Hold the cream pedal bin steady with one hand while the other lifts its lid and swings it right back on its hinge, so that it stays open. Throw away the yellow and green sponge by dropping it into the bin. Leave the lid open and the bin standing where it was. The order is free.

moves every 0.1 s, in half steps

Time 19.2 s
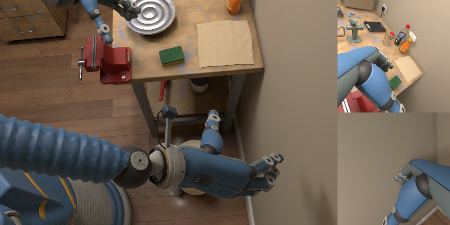C566 R530685311542562566577513438153t526483696i537667699m507668700r478668694e379589286 L443710425563559450462468413154t526517696i537333699m507332700r478331694e283623428

R499498498 L498498497t500499500i500501500m500501500r500501500
R500514500502498503500 L500494484497502499500t500491502i500509501m500509500r500509500
R501540502502496508500 L502488462494502497500t500489502i500512501m500512500r500512500
R504572502505492513500 L506484437489504493500t500484501i500514501m500512500r500512500
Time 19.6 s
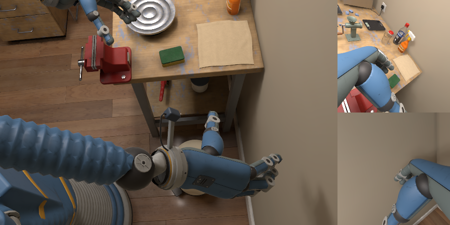C566 R530690312539563567578516439153t526483696i537667699m507668700r478668694e382589286 L443709421563557448460466415139t527508698i537344700m507342700r478341694e283623428

R506592503505490518500 L507484420486506492500t500488500i500512500m500512500r500512500
R509608504507488521500 L509486410483506491500t500491499i500512500m500512500r500512500
R507616505507488521500e624518517 L509488403481506490500t500490500i500510500m500512500r500512500
R506624506509488520500e632528522 L507492399479506491500t500495500i500505500m500505500r500505500
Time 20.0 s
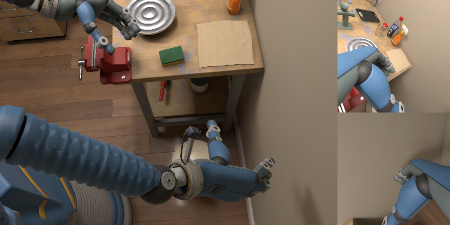C566 R531710313525564573580529447153t526483696i537667698m507668700r478668694e400591289 L445706405565548441456460420111t527494698i537358700m507356699r478356694e284621427

R503626505508488518500e634538525 L507498399477506492500t500495500i500503500m500505500r500505500
R501628506508488518500e637548523 L505506403476506495500t500497500m500501500
R501626506508488518500 L504514406475506496500t500488500i500507500m500504500
R500626509508490518500 L500522408475506496500t500497500i500502500m500501500
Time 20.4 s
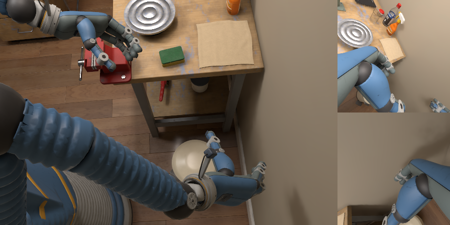C566 R531734315511561578580542456153t526483696i537667698m507668700r478668694e425598291 L447706387565537433452451427099t527486698i537363700m507359700r478359694e287625430

R499626507509490516500 L500526410472504495500t500490500i500506500m500505500
R496628509508490514500 L499534413471502498500t499506500i500497500m500501500
R495628507509490511500 L499540418469502499500m500499500
R493628508510490510500 L498550420470502501500m500498500
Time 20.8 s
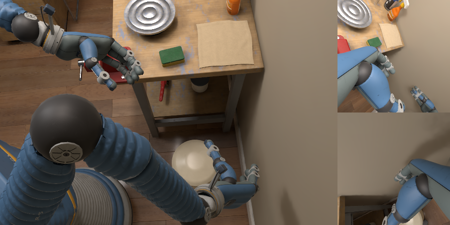C566 R531757317499557582579551466153t526483696i537667698m507668700r478668694e448611292 L447712371565525428452440436102t526489698i537361700m507361700r478359694e292641439

R492628507509490508500 L499558425469500502500
R491628508508490507500 L497566430467496503500
R491626508509490504500 L496574433466494505500
R486626508511490503500 L494586437466492505500
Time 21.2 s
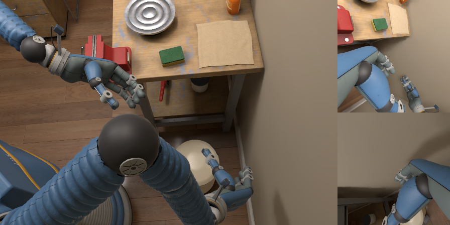C566 R529781319490550586579557476153t526483696i537667698m507668700r478668694e469631291 L448723359567512427456427448104t526490698i537361700m507360700r478359694e299663447

R485628506511490503500 L493596439466492508500e539658524
R484626504510490501500 L492606442464490509500e537652513
R484622504510490497500 L495612450465486511500
R482618505509490495500e552642498 L493618456466484513500e532646496
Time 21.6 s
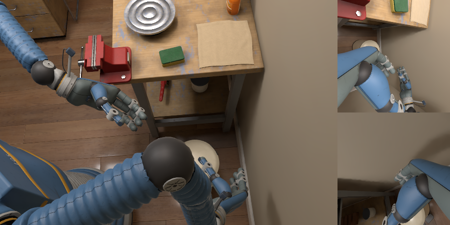C566 R527804320483543589580558488153t526483696i537667698m507668700r478668694e484656288 L448742349572501431465415462104t526490698i537361700m507360700r478359694e306690450

R480612505510490494500e542640497 L492622458467482514500e523650487
R480608505509492492500e534640495 L494624462468480513500
R479604503509492492500e526636490 L496630468469478515500
R480600502508492491500e518628487 L497630470471476514500
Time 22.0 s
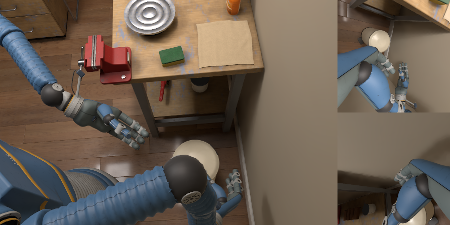C566 R523824321478537590583555498153t526483696i537667698m507668700r478668694e492681286 L448764343580495441476406476104t526490698i537361700m507360700r478359694e309718446

R478596501508492491500 L499628473472476516500
R478592501507492489500e503620489 L500630475474474515500
R478588501508492491500e495620491 L502626476474474515500
R479586500507492489500e490618490 L502630476476472514500
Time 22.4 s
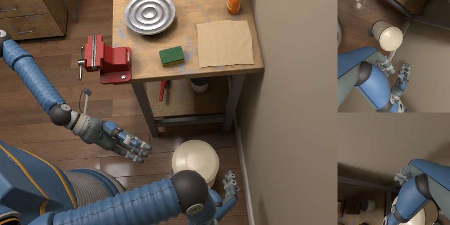C566 R520841321473532591586550508153t526483696i537667698m507668700r478668694e493703282 L449788339589494455488401490104t526490698i537361700m507360700r478359694e308745437

R477586499508492491500e485618486 L505626476476470514500
R478586498507492489500e479618484 L509628476477470516500
R478586498508492491500e473618481 L511626475478468515500
R478586498508494491500e467618478 L516624475480468514500
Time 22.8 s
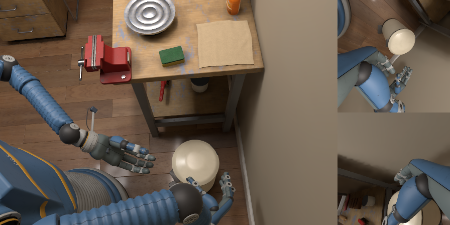C566 R516857320468527591588544518153t526483696i537667698m507668700r478668694e490726278 L452811336596496473496400503104t526490698i537361700m507360700r478359694e306767421

R478586498508494491500 L515624471480466514500
R478582498508494491500 L518614471482466513500
R481574499507494492500 L518602471484470512500
R483562498505496493500 L518582476487474510500
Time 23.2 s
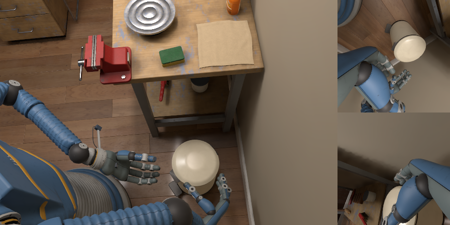C566 R513871319464522590589538527153t526483696i537667698m507668700r478668694e483747271 L456832332600500493501401515104t526490698i537361700m507360700r478359694e305784402

R486548499501498495500 L515564482491480508500
R489532501501502497500 L511542487494486506500e512528445
hold
hold
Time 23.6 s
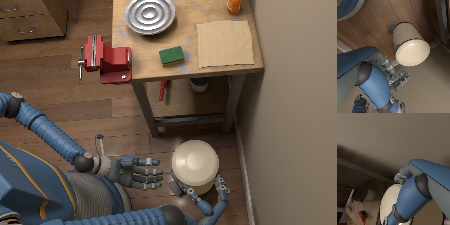C566 R511877319463521591589536528153t526483696i537667698m507668700r478668694e477757267 L458839330600502502501402518104t526490698i537361700m507360700r478359694e306791390

L498498501
L498498501
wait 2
R497496499
R497494499 L497494499
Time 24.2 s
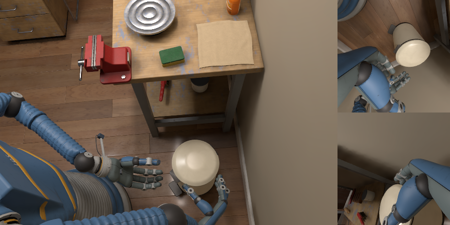C566 R511877319464522591589536527153t526483696i537667698m507668700r478668694e478756268 L458840330600503501502402518104t526490698i537361700m507360700r478359694e306790391

hold
R497494499
hold
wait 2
Rt500499500i500502499
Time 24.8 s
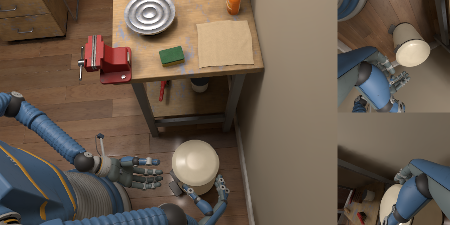C566 R511877319464522591589536527153t526483696i537667698m507668700r478668694e478756268 L458839330600503501502402518104t526490698i537361700m507360700r478359694e306790391

Rt500490496i500512494m500506496r500503499
Rt497480490i500523486m500512491r500511493
Rt499473483i500531477m500525482r500520486
Rt500476482i500524478m500528479r500522483
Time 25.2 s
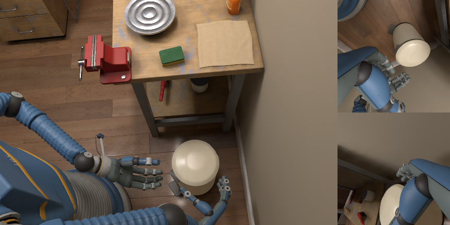C566 R511877319464522591589536527153t525459684i537691683m507686687r478683684e478756268 L458839330600503501502402518104t526490698i537361700m507360700r478359694e306790391

Rt501485485m500518484r500522481
Rt501494492i500506494m500510491r500513488
Rt501498496r500509492
Ri500501499
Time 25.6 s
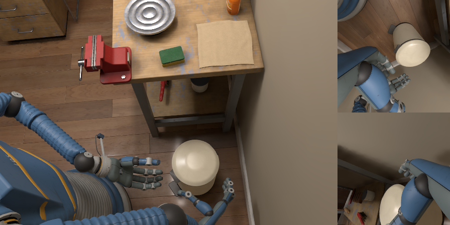C566 R511877319464522591589536526153t526449672i537700673m507701674r478701668e478756268 L458839330600503501502402518104t526490698i537361700m507360700r478359694e306790391

hold
R497498499 L498500501
R497504499e492518502 L498508501e504508500
R497516499e495530503 L498518501e504522500
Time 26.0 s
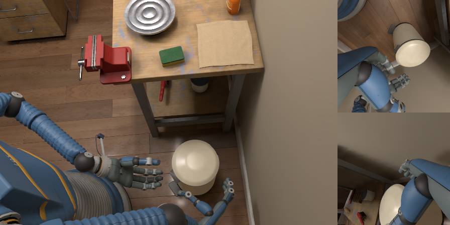C566 R511878319464522591589536527153t527448672i537700672m507701674r478702668e478756268 L458840330600503501502402518104t526490698i537361700m507360700r478359694e306790391

R498530501e497542502 L497532499e504536500
R498542501e495554496 L497542499e504544500
R498552501e491564492 L497552499e505548497
R497556499e488568491 L497556499e504550495
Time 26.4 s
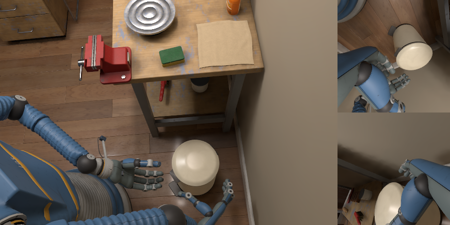C566 R511887319464522591589536527153t527448672i537700672m507701674r478702668e477764269 L458849330600503501502402518104t526490698i537361700m507360700r478359694e306798390

R497550499e492564493 L497554499e505550497
R500544500e496556498 L498548501e504548500
R500544500499500498500e497552499 L498544501e507546501
R500542500e497552499 L498542501e507546501
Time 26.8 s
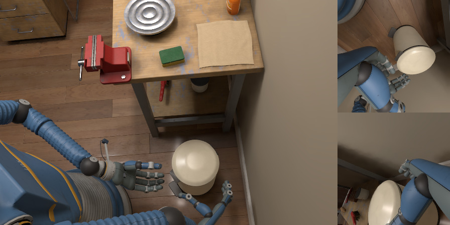C566 R511896319464522591589536527153t527448672i537700672m507701674r478702668e477774268 L458859330600502501502402518104t526490698i537361700m507360700r478359694e306807390

R497544499e496554498 L497544499e507546501
R497542499e497550499 L497542499e507546501
R497544499e496554498 L497546499e507546501
R500542500e497552499 L500542500e507546501
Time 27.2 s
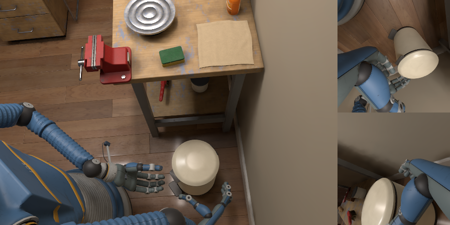C566 R511905319464522591589536527153t527448672i537700672m507701674r478702668e477783268 L458867330600503501502402518104t526490698i537361700m507360700r478359694e306816390

R500544500e496554498 L500546500e506548499
R500544500e497554499 L500544500e506548499
R497544499e497554499 L497546499e504548500
R497546499e496554498 L497546499e504548500
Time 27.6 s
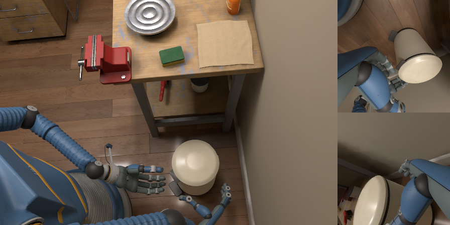C566 R511914319464522591589536527153t527448672i537700672m507701674r478702668e477792268 L458876330600503501502402518104t526490698i537361700m507360700r478359694e306825390

R498542501e499552498 L497544499e504548500
R500544500e496554498 L498546501e504548500
R500544500e496554498 L498546501e504548500
R499544498e496554498 L498546501e505548501
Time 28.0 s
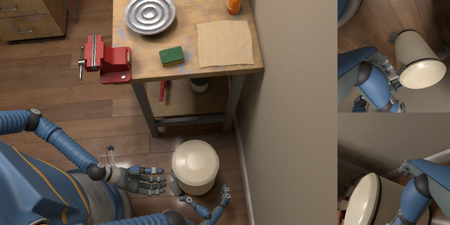C566 R511923319464522591589536527153t527448672i537700672m507701674r478702668e477801268 L458885330600503501502402518104t526490698i537361700m507360700r478359694e306834390

R498538501e501548502 L499540498e506546503
R497528499e506536506 L499528498e507542505
R498514501 L497514499e506526503
L498504501
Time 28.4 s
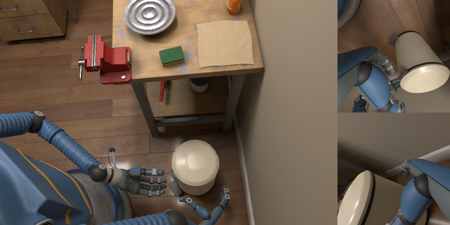C566 R511928319464522591590536527153t527448672i537700672m507701674r478702668e478807269 L458890330600503501502402518104t526490698i537361700m507360700r478359694e306841391

hold
hold
hold
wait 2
Le509496504
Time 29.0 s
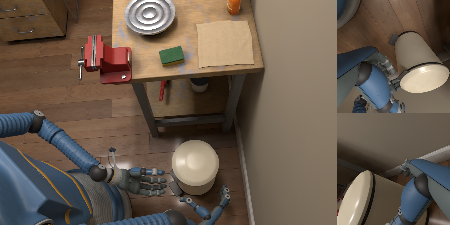C566 R511928319464522591589536527153t527448672i537700672m507701674r478702668e478807269 L458891330600503501502402518104t526490698i537361700m507360700r478359694e306841391

Le520488514
Le527480524
Le532474528
R498500504 L500498500e529478523
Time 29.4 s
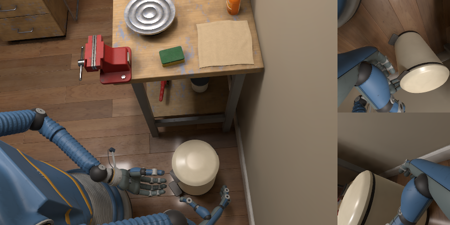C566 R511928319464522591589536527153t527448672i537700672m507701674r478702668e478807269 L458891330600502502502402518104t526490698i537361700m507360700r478359694e309839394

R496510516 L500502500503498501500e521488509
R492522530 L500508500e514498497
R489532541503502501500 L502510499504496500500e510506485
R487538546 L503512498504496500500
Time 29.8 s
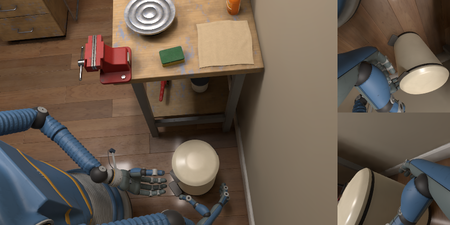C566 R510932324463521591589536528153t527448672i537700672m507701674r478702668e475811269 L458892331600502503502401517104t526490698i537361700m507360700r478359694e312838394

R487540549 L503512498506496499500
R487534551 L502512499506496499500
R487526546 L501512502504496500500
R488516539497504499500 L500508500504496500500
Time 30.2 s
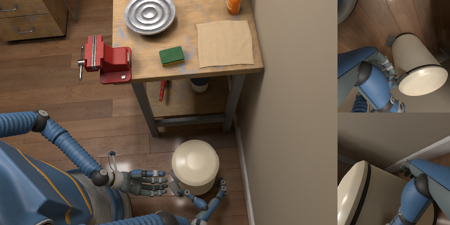C566 R508939333463519591589536529153t527448672i537700672m507701674r478702668e468820269 L459895330600502506501401513104t526490698i537361700m507360700r478359694e312840391

R492508530 L500506500
R493502520
R495498512 L499500498
hold
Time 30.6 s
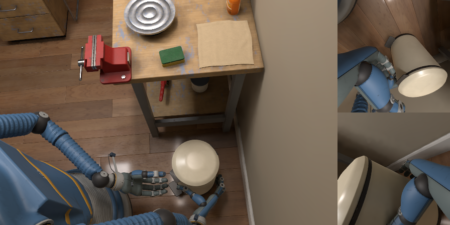C566 R506940337464520591589536527153t527448672i537700672m507701674r478702668e466820272 L459896330600501507501401512104t526490698i537361700m507360700r478359694e313840389

hold
hold
Ri500496503m500497503r500497503 L511498507
Ri500488511m500488511r500488511 L522500515
Ri500487512m500487512r500487512 L533500522
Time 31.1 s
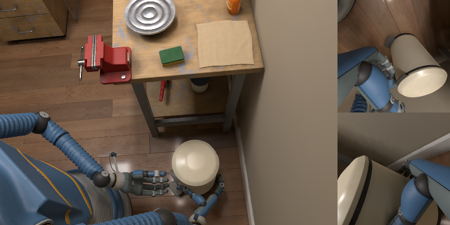C566 R506941337464520591589536527153t527448672i537696676m507697677r478698671e467820272 L461896331600501507501401512104t526490698i537361700m507360700r478359694e314840389

Ri500488511m500487511r500487511 L534502524
Ri500488510m500501497r500501498 L529500523
Rt500502501i500500499m500498499r500497501 L523498517
Rt500504503i500501497m500499499 L516496512
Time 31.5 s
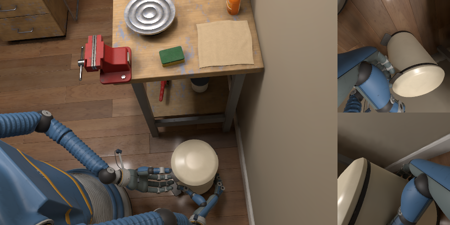C566 R507941337466521591590536525153t527448672i537686687m507692682r478692677e467819272 L467897335600501507500401512104t526490698i537361700m507360700r478359694e318838390

Rr501500500 L514492508
Ri500497501m500497502r500499500 L507490505
Ri500499501 L502484503
Rr500499500 L498478501
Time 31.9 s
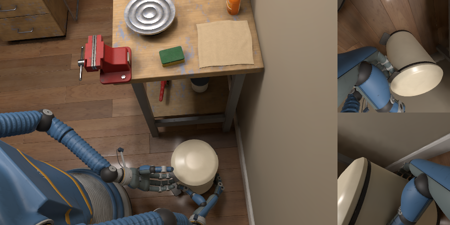C566 R507941337465521591590536526153t526451674i537687684m507691683r478691677e467820272 L469896336600502507501401512104t526490698i537360700m507360700r478359694e319837391

Rt500504502i500498502m500496503 L498470501
L499458498
L502444499
Rr500501500 L506432503501498497500e510488510
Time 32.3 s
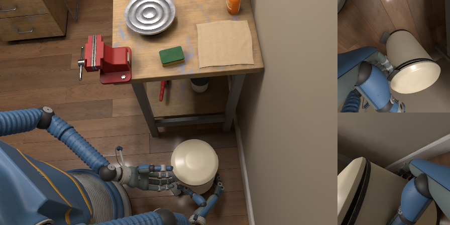C566 R507941336465521591590535526153t526452674i537686685m507691685r478691677e467820272 L469890336600502507501401512105t526490698i537360700m507359700r478359694e320835394

Rm500496501 L513422506501498495500
L519414510m500502500
L525406516501498495500
L529404518501496495500
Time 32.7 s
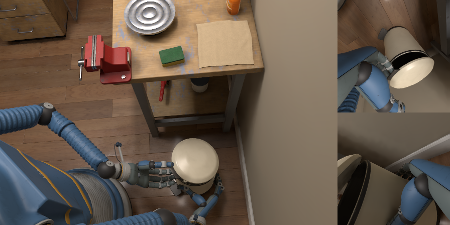C566 R507941336465521591590535526153t526452674i537686685m507690685r478692677e467820271 L471876338600501507500401511105t526491698i537360700m507360700r478359694e323831397

L532402521502496492500
L538404522
L542408525502498492500m500499500e535472512
L546412529e536470511
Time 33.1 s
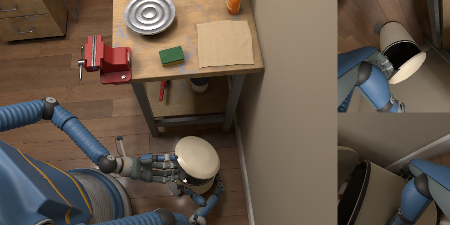C566 R507941336465521591590535526153t526452674i537686685m507690685r478692677e467820271 L478859342600498509498401510105t526491698i537360700m507361700r478359694e330825401

L550416531501498493500i500502500e537470509
L555420536501496493500
L557426536501496493500
L558432538503498494500
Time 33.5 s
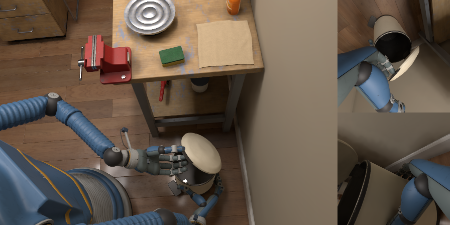C566 R507941336465521591590535526153t526452674i537686685m507690685r478692677e467820272 L487845348599496510494401510105t526491698i537360700m507360700r478359694e336819403

L562436541503498494500
L566442543i501501500
L570448546501498495500
L572456549
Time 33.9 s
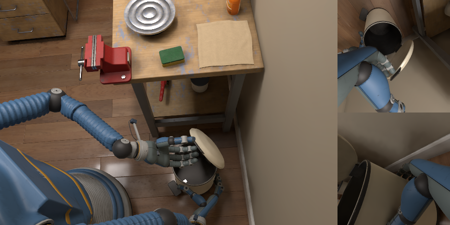C566 R507941336465521591590535526153t526452674i537686685m507690685r478692677e467819272 L500835356599492512491401508105t526491698i537361700m507360700r478359694e344811405

L572462549501498495500i500501500e541466491
L570468546e539470487
L564476544501498497500
L557482539501498497500
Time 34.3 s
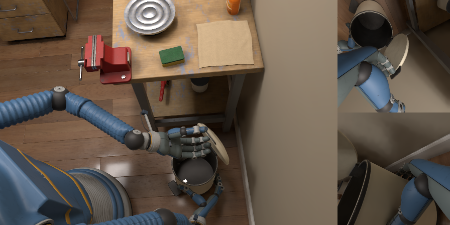C566 R507941336465521591590535526153t526452674i537686685m507690685r478692677e467819272 L513829364599490513489401508104t526491698i537361700m507360700r478359694e351805403

L548490535
L538494527502500499500i500499500
L529494523502500499500
L519498517
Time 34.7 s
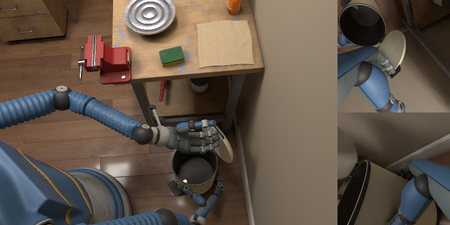C566 R507941336465521591590535526153t526452674i537686685m507690685r478692677e467819272 L522828370598488513487401507105t526491698i537361700m507360700r478359694e355801402

L512498509
Rt502502502i500497501 L505498504500500500500
Rt502502501
Rt500503502m500498502
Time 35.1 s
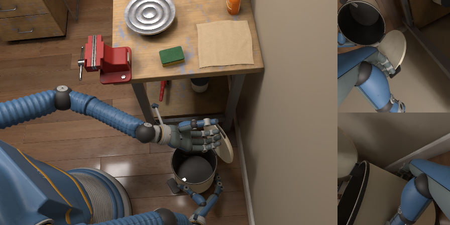C566 R507941337465521591590536526153t528454676i537684686m507688685r478692677e467819272 L523828371598489513488401507104t526491698i537361700m507360700r478359694e356800401

Rt499503502i500499501m500497502 Li500498500
hold
Rt500501501m500498501 L496498500
R497494499t500500499m500499500 L477498488
R500492496t500498499i500501499m500501499r500501499 L454498471
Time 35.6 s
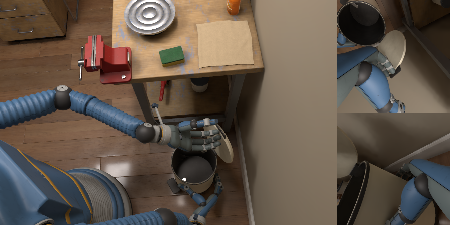C566 R507941337465521591590536526153t527456677i537684687m507687686r478692677e467819272 L523828371598489513488401507105t526491698i537360700m507360700r478359694e356801402

R502490487t500496497i500503497m500503497r500503498 L432500449
R505490476t500495496i500504495m500504496r500504496 L422502436500500500500i500501500e468544495
R510488465t500494496i500513488m500511489r500508492 L417510423498498501500
R512486456i500513488m500511489r500507492 L415512415497498502500
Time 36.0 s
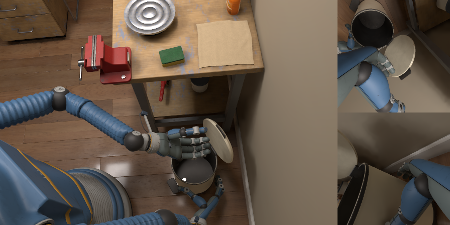C566 R508940333465521591589536527153t526451674i537689681m507692681r478696673e468819270 L510829360599490513489401507105t526491698i537360700m507360700r478359694e350807403

R512486456i500511491 L410512411
R511486459 L408512412496498500500
R507488468 L407510413496498500500e473550472
R506488474 L408510412496498500500e475550468
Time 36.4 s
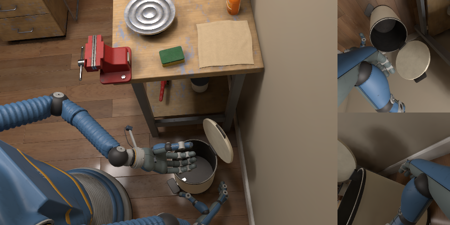C566 R510938326465521591589536526153t527448672i537700672m507701673r478701667e470818267 L493831345599492514491401510105t526491698i537360700m507360700r478359694e345815400

R504492484 L407510413497498502500e476548465
L409508416497498502500
L414508422495500503500
L427506433
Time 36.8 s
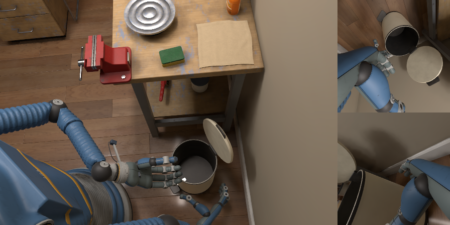C566 R510937324464520591589536527153t527448672i537700672m507701673r478701667e470818266 L477834330599494514493401512105t526491698i537360700m507360700r478359694e340822395

L442504446496500500500
L454502459
L472500475
hold
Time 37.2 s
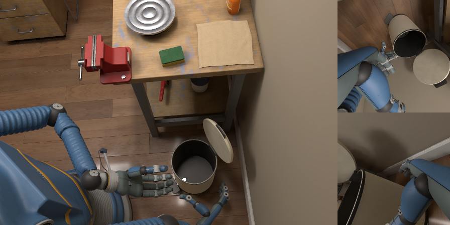C566 R510938324464520591589536527153t527448672i537700672m507701673r478701667e470818266 L468835322599495514493401514105t526491698i537360700m507360700r478359694e338826392

hold
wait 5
R500494500
hold
hold
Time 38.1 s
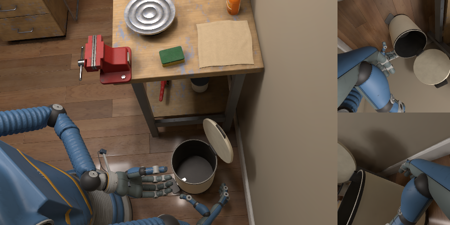C566 R511937324465521591589536527153t527448672i537700672m507701673r478701667e471817266 L468835322599495514493401514105t526491698i537360700m507360700r478359694e338826392

R498476485494502497500t500507506i500492508m500492509r500492509e521470520
R496456472487504494500t500511511i500488512m500488513r500489512
R498432464481504490500t500512510i500488511m500488511r500488511
R496418468478502490500t500511507i500488510m500487510r500487511
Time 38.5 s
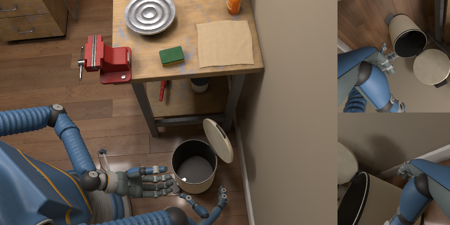C566 R510931319470531590592534519153t526460682i537688684m507689685r478690679e478806272 L468835322599495515493401514105t526491698i537360700m507360700r478359694e338826392

R497404474479500491500t500510506i500488510m500487510r500487510e553378553
R498390480479498491500i500488509m500488509r500488509e540372562
R499378487479496491500i500487508m500488508r500487508e530366566
R501370497481496490500t500502501i500486507m500487506r500487506e523356561
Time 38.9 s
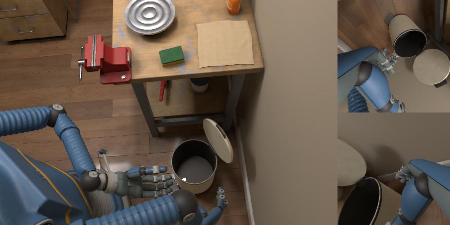C566 R510912315475548584595530511153t526469688i537673695m507674696r478674691e487779283 L468835322599495515493401514105t526491698i537360700m507360700r478359694e338826391

R499366505482498492500t500501501i500488506m500488504r500487504e515354554
R499364514484498493500t500505503i500489503m500488502r500489502e501356555
R498364522484496493500t500509506i500491502m500493501
R500366528486496492500t500512507i500495500m500495500r500496500
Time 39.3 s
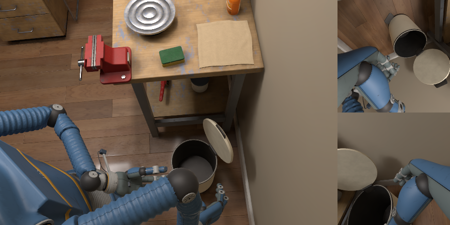C566 R511889316480560577596526505153t526475693i537659700m507660700r478661694e488750295 L468835322599495515493401514105t526491698i537360700m507360700r478359694e338826391

R498366533487496494500t500512506r500498500
R500368537487498494500t500514504
R498368540487498494500t500503501i500499500m500498500
R498370545489498493500t500505502i500497501
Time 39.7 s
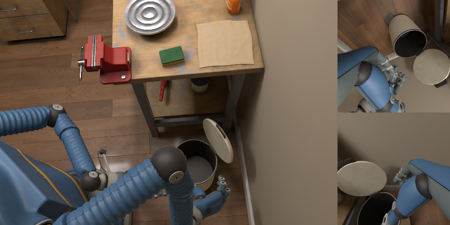C566 R511866322484569571598522502145t526487698i537658700m507658699r478660694e480722305 L468835322599495515493401514105t526491698i537360700m507360700r478359694e338826391

R497370548490498494500t500503500i500500501m500500501
R496372550490498494500i500501500m500501500
R496372553489496493500t500499500i500501500m501500500
R494374554489496493500t500502501i500498500m500498500
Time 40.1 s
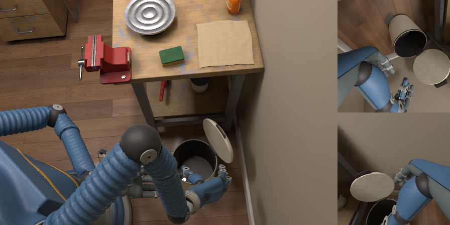C566 R511844331487575565598518500143t526489698i537658700m507658699r478660694e463697313 L468835322599495515493401514105t526491698i537360700m507360700r478359694e338826391

R496376558489498493500t500501500i500500499m501500500
R492378560490498494500i500501500m500501500
R493378564490498494500m500501500
R491380565490496494500i500501500
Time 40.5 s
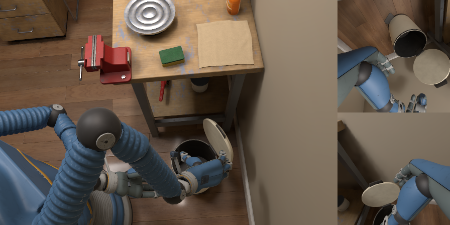C566 R510823341489580559599514499141t526491698i537659700m507658700r478660694e440676316 L468835322599495515493401514105t526491698i537360700m507360700r478359694e338826391

R491382565489496493500e392416481
R490384568489496493500e400422470
R488386571492496493500e413428460
R487386574492496493500e426436450
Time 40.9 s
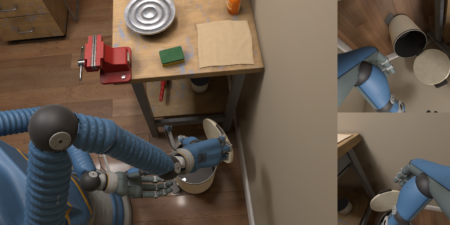C566 R508803353491584553599511499141t526491698i537658700m507658700r478660694e419660312 L468835322599495515493401514105t526491698i537360700m507360700r478359694e338826391

R485390575492494493500e443440440
R483392579492494493500e461444432
R479396581492494493500e484448427
R479398584492494493500e507454420
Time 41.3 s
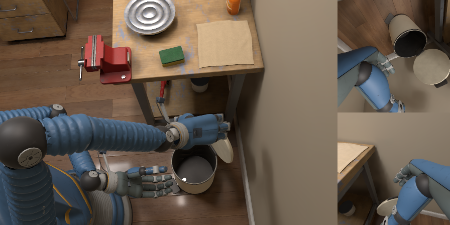C566 R506785367494588547600506500141t526491698i537658700m507658700r478660694e408649300 L468835322599495514493401514105t526491698i537360700m507360700r478359694e338826391

R476400587493492495500e530462416
R474404591493490495500e549474419
R472406592493490495500e556484433
R468412597494488494500e553496456
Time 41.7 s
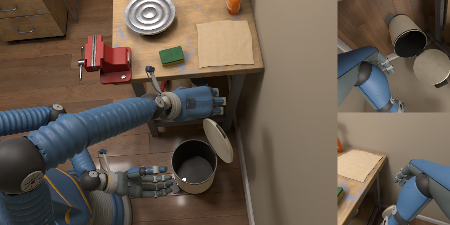C566 R501768383496592540600503504141t526491698i537659700m507658700r478660694e412643286 L468835322599495514493401514105t526491698i537360700m507360700r478359694e338826391

R464416599495488496500e546504480
R457426603495486496500e540512502
R454434605494486497500e532518521
R448444608493486495500
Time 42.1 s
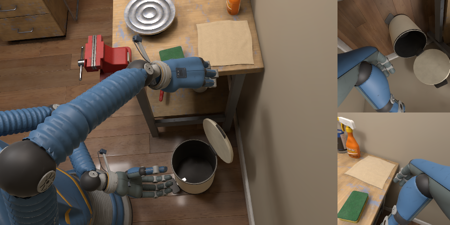C566 R494755402496594534599500510141t526491698i537659700m507658700r478660694e417644285 L468835322599495515493401514105t526491698i537360700m507360700r478359694e338826391

R446452607494484494500
R445464598495484496500
R449476584498486497500e510526550
R458486568498488497500
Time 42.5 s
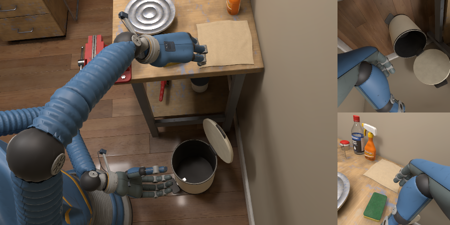C566 R485749419496596529598498518141t526491698i537659700m507658700r478660694e418648293 L468835322599495515493401514105t526491698i537360700m507360700r478359694e338826391

R465492552501490497500
R478496531
hold
hold
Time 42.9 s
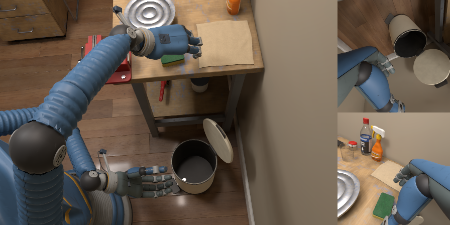C566 R482749424496596529598497522141t526491698i537659700m507658700r478660694e418650297 L468835322599495514493401514105t526491698i537360700m507360700r478359694e339826391

hold
hold
hold
R497496499499500498500
R498508504t500509500i500491500m500492500r500492500
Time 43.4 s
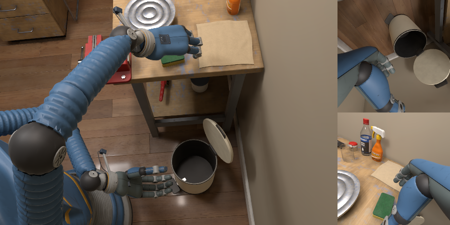C566 R482749424496596529598497522141t526491698i537659700m507658700r478660694e418650296 L468835322599495514493401514105t526491698i537360700m507360700r478359694e338826391

R495530515t500512500i500488500m500488500r500488500
R495554524t500512500i500489500m500488500r500488500e501530550
R493570529500502500500t500511500i500489500m500488500r500488500e497536559
R495566524t500511500i500488500m500488500r500488500e495536556
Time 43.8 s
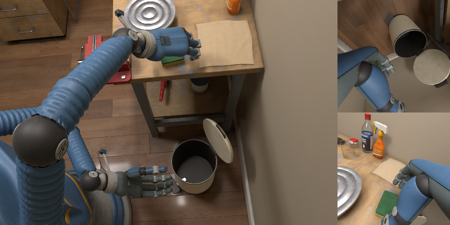C566 R482757427496596529598497522114t526505698i537645700m507645700r478646694e417653303 L468835322599495515493401514105t526491698i537360700m507360700r478359694e338826391

R494556517t500511500i500488500m500488500r500488500e497532548 L497496499
R496540509t500510500i500490500m500490500r500490500e497526536
R496528505t500503500i500495500m500495500r500495500e500520528
R497516502t500503500i500497500m500497500r500497500
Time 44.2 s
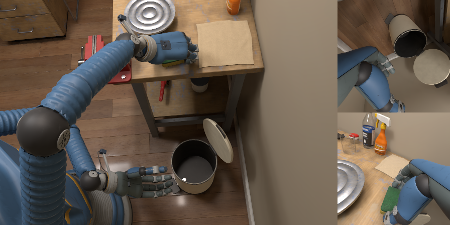C566 R481766430497596529598497521090t527516698i537632700m507632700r478632694e416656308 L468835322599495514493401514105t526491698i537360700m507360700r478359694e339826391

Rt500503500
R497502499
Ri500498500r500494500
Rt500507500i500495500m500497500
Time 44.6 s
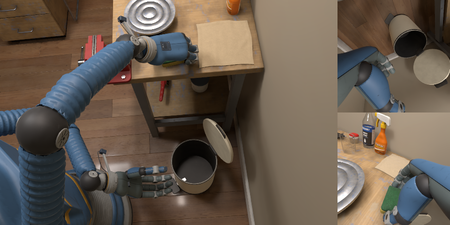C566 R482767430497596529598497521088t527517698i537631700m507631700r478631694e415657309 L468835322599495514493401514105t526491698i537360700m507360700r478359694e339826391

Rt500511500i500493500m500496500r500494500
R497494499i500493499m500495499
R496480500r500496500
R497460499t500504500i500496500m500495500r500496500
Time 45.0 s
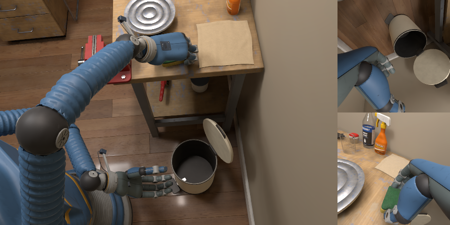C566 R481766430497596529598497521078t527523698i537625699m507628699r478625694e415657308 L468835322599495514493401514105t526491698i537360700m507360700r478359694e338826391

R497440499t500502499r500496500
R497442499r500497500
R496462500r500497500
Rt500502500
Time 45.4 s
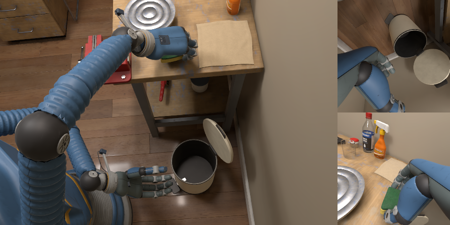C566 R481758430497596529598497521077t527522698i537624700m507626700r478621694e417654305 L468835322599495514493401514105t526491698i537360700m507360700r478359694e339826391

hold
R497498499500500500500
R497496499t500502500i500499500
R502488487500502500500e499502503
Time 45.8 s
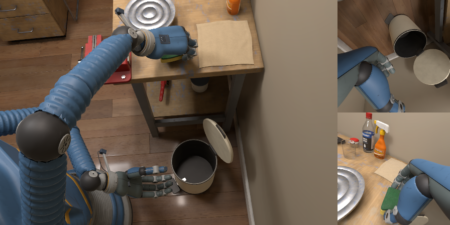C566 R481758430497596529598497521078t527521698i537624700m507626700r478620694e417654304 L468835322599495514493401514105t526491698i537360700m507360700r478359694e339826391

R508476466502508499500e492490491
R518464439502514499500e487478473
R527458418502518499500e487470461
R535464404500522500500e490472458
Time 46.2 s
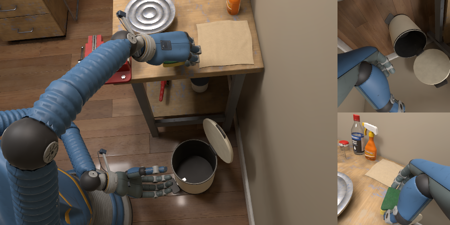C566 R485752419500595531599496512078t527521698i537624700m507626700r478620694e413650299 L468835322599495514493401514105t526491698i537360700m507360700r478359694e339826391

R540476392499526503500e492474458
R544496387498528504500e495482466
R546516386496530505500
R544540392494530506500
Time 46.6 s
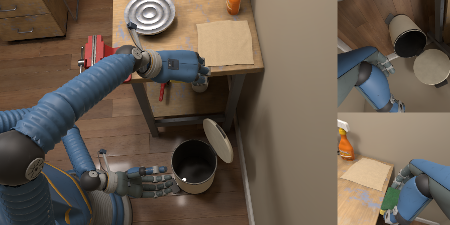C566 R494752399503595531600498495079t527521698i537624700m507626700r478620694e410644290 L468835322599495514493401514105t526491698i537360700m507360700r478359694e338826391

R542558400492530507500e509508511
R540576408491530505500t500502500
R535588420491528505500
R530598428490526503500
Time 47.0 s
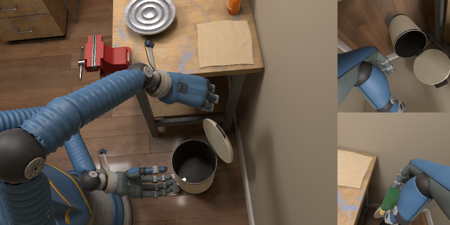C566 R502766383504596527597502477079t527520698i537624700m507626700r478620694e410645292 L468835322599495514493401514105t526491698i537360700m507360700r478359694e338826391

R528604436490524503500e538534550
R524610441490524503500
R519614448492522502500
R514618453494522501500
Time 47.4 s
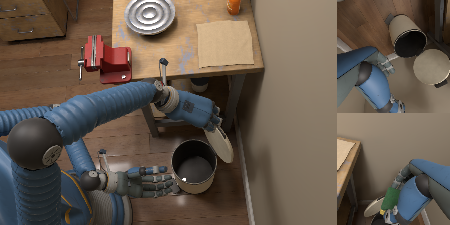C566 R506787372505597522593504464079t527520698i537624700m507626700r478620694e415651300 L468835322599495514493401514105t526491698i537360700m507360700r478359694e338826391

R511618459493520499500e534560573
R509618463493520499500
R505620465492520498500e543572572
R505622468494520497500e542578573
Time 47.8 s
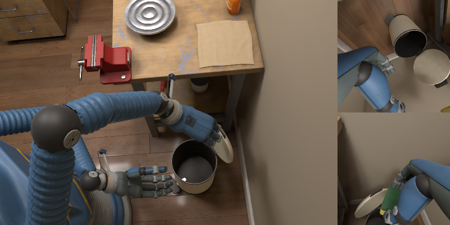C566 R509809365507598518588502452079t527520698i537624700m507626700r478620694e421661311 L468835322599495514493401514105t526491698i537360700m507360700r478359694e338826391

R502622471495518496500e547584567
R500624475495518496500e552590563
R497624479495518496500e559594556
R494624481497518495500e553600557
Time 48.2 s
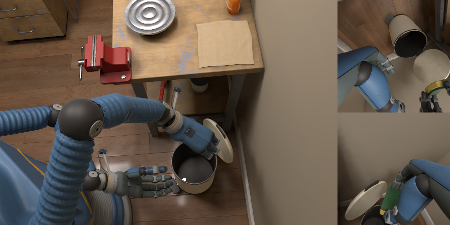C566 R509832360511598514582499442079t527520698i537624700m507626700r478620694e429675322 L468835322599495514493401514105t526491698i537360700m507360700r478359694e338826391

R490624483497516495500e555604552
R487626485499516494500e546610552
R486626487498516492500e551616545
R484626488500516491500e542622545
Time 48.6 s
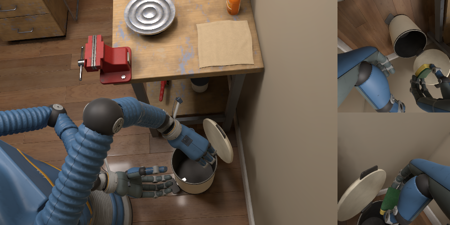C566 R508856357516598511575495434079t527520698i537624700m507626700r478620694e437693331 L468835322599495514493401514105t526491698i537360700m507360700r478359694e338826391

R481626490501516490500e546628536
R479624491501516490500
R475624493503516489500
R475618496503516489500e519632526
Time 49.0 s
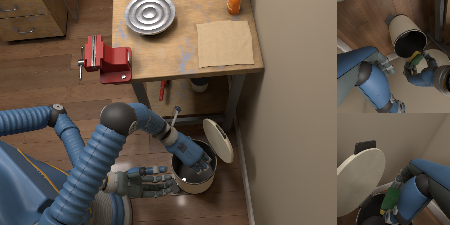C566 R505879355523597508567491426079t527520698i537624700m507626700r478620694e443715338 L468835322599495514493401514105t526491698i537360700m507360700r478359694e338826391

R476604498503514489500e519624517
R480584497504512491500
R483566498505508493500
R486542499504504495500
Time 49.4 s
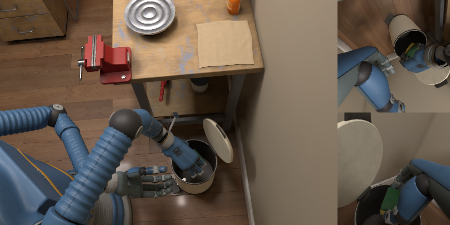C566 R502895355529595508560488421079t527520698i537624700m507626700r478619694e444734341 L468835322599495514493401514105t526491698i537360700m507360700r478359694e338826391

R491520500
hold
hold
hold
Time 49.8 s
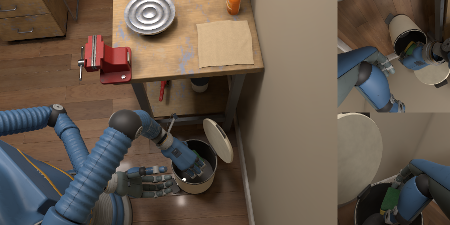C566 R501896355530595508560488421079t527520698i537624700m507626700r478619694e443737342 L468835322599495514493401514105t526491698i537360700m507360700r478359694e338826391

hold
R499494498t500500501i500502500m500501500r500503500
Rt500490501i500513501m500511501r499515501
R499492498t500481500i500524500m500523500r500524502
R500492500t500479499i500525499m500524499r500524501
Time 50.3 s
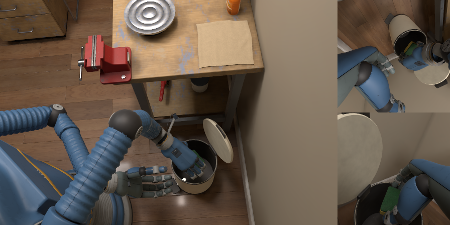C566 R502896355529595508560488421100t526511699i537637701m507637701r478633695e443737342 L468835322599495514493401514105t526491698i537360700m507360700r478359694e338826391

R498490501i500516499r500521498
R498490501r500512498
R496478498t500498500e516494491
R491464496e523478484
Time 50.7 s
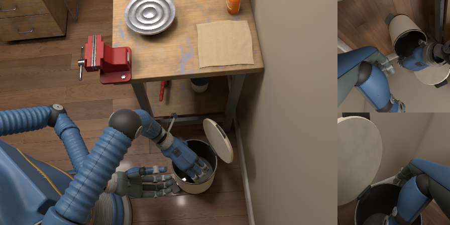C566 R501895355530595508560488421131t526496698i537653700m507653699r478653694e444735341 L468835322599495514493401514105t526491698i537360700m507360700r478359694e338826391

R482442501e519460485
R470428508
R450428526
R433434540e487462501
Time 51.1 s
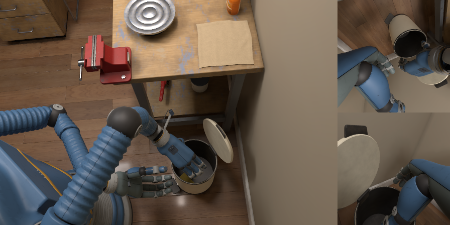C566 R497883356530595509560489421131t526496698i537653700m507653699r478654694e444725339 L468835322599495514493401514105t526491698i537360700m507360700r478359694e338826391

R419442555e491478500
R418444558e486482503
R424452552e487490505
R435458544e502498499
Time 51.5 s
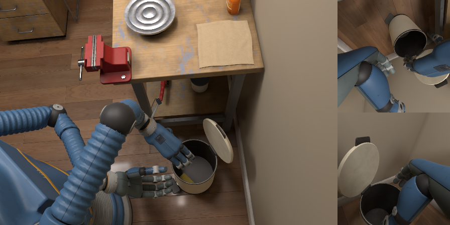C566 R483873366530595508560488421131t526496698i537653700m507653699r478654694e440719340 L468835322599495514493401514105t526491698i537360700m507360700r478359694e338826391

R450468533e510504497
R464476525
R478486515
hold
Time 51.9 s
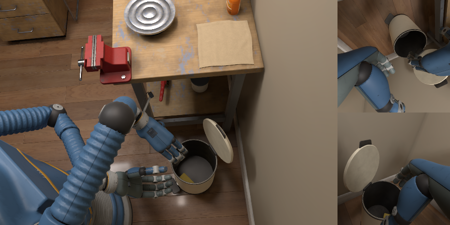C566 R476869371530595508560488421131t526496698i537653700m507653699r478654694e440718340 L468835322599495514493401514105t526491698i537360700m507360700r478359694e338826391

hold
R498498501500500500500
hold
hold
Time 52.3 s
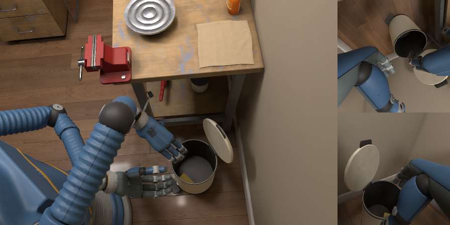C566 R475869371530595508560488421131t526496698i537653700m507653699r478654694e440718340 L468835322599495514493401514105t526491698i537360700m507360700r478359694e338826391

R497496499
hold
hold
hold
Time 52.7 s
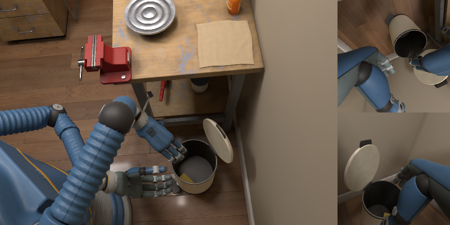C566 R475869371530595508560488421131t526496698i537653700m507653699r478654694e440718340 L468835322599495514493401514105t526491698i537360700m507360700r478359694e338826391

hold
hold
hold
hold
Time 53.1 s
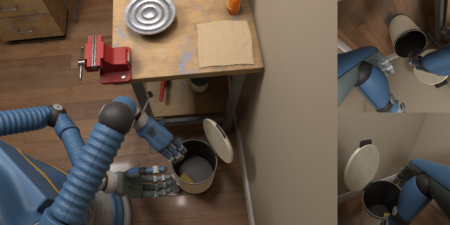C566 R475869371530595508560488421131t526496698i537653700m507653699r478654694e440718340 L468835322599495514493401514105t526491698i537360700m507360700r478359694e338826391

done
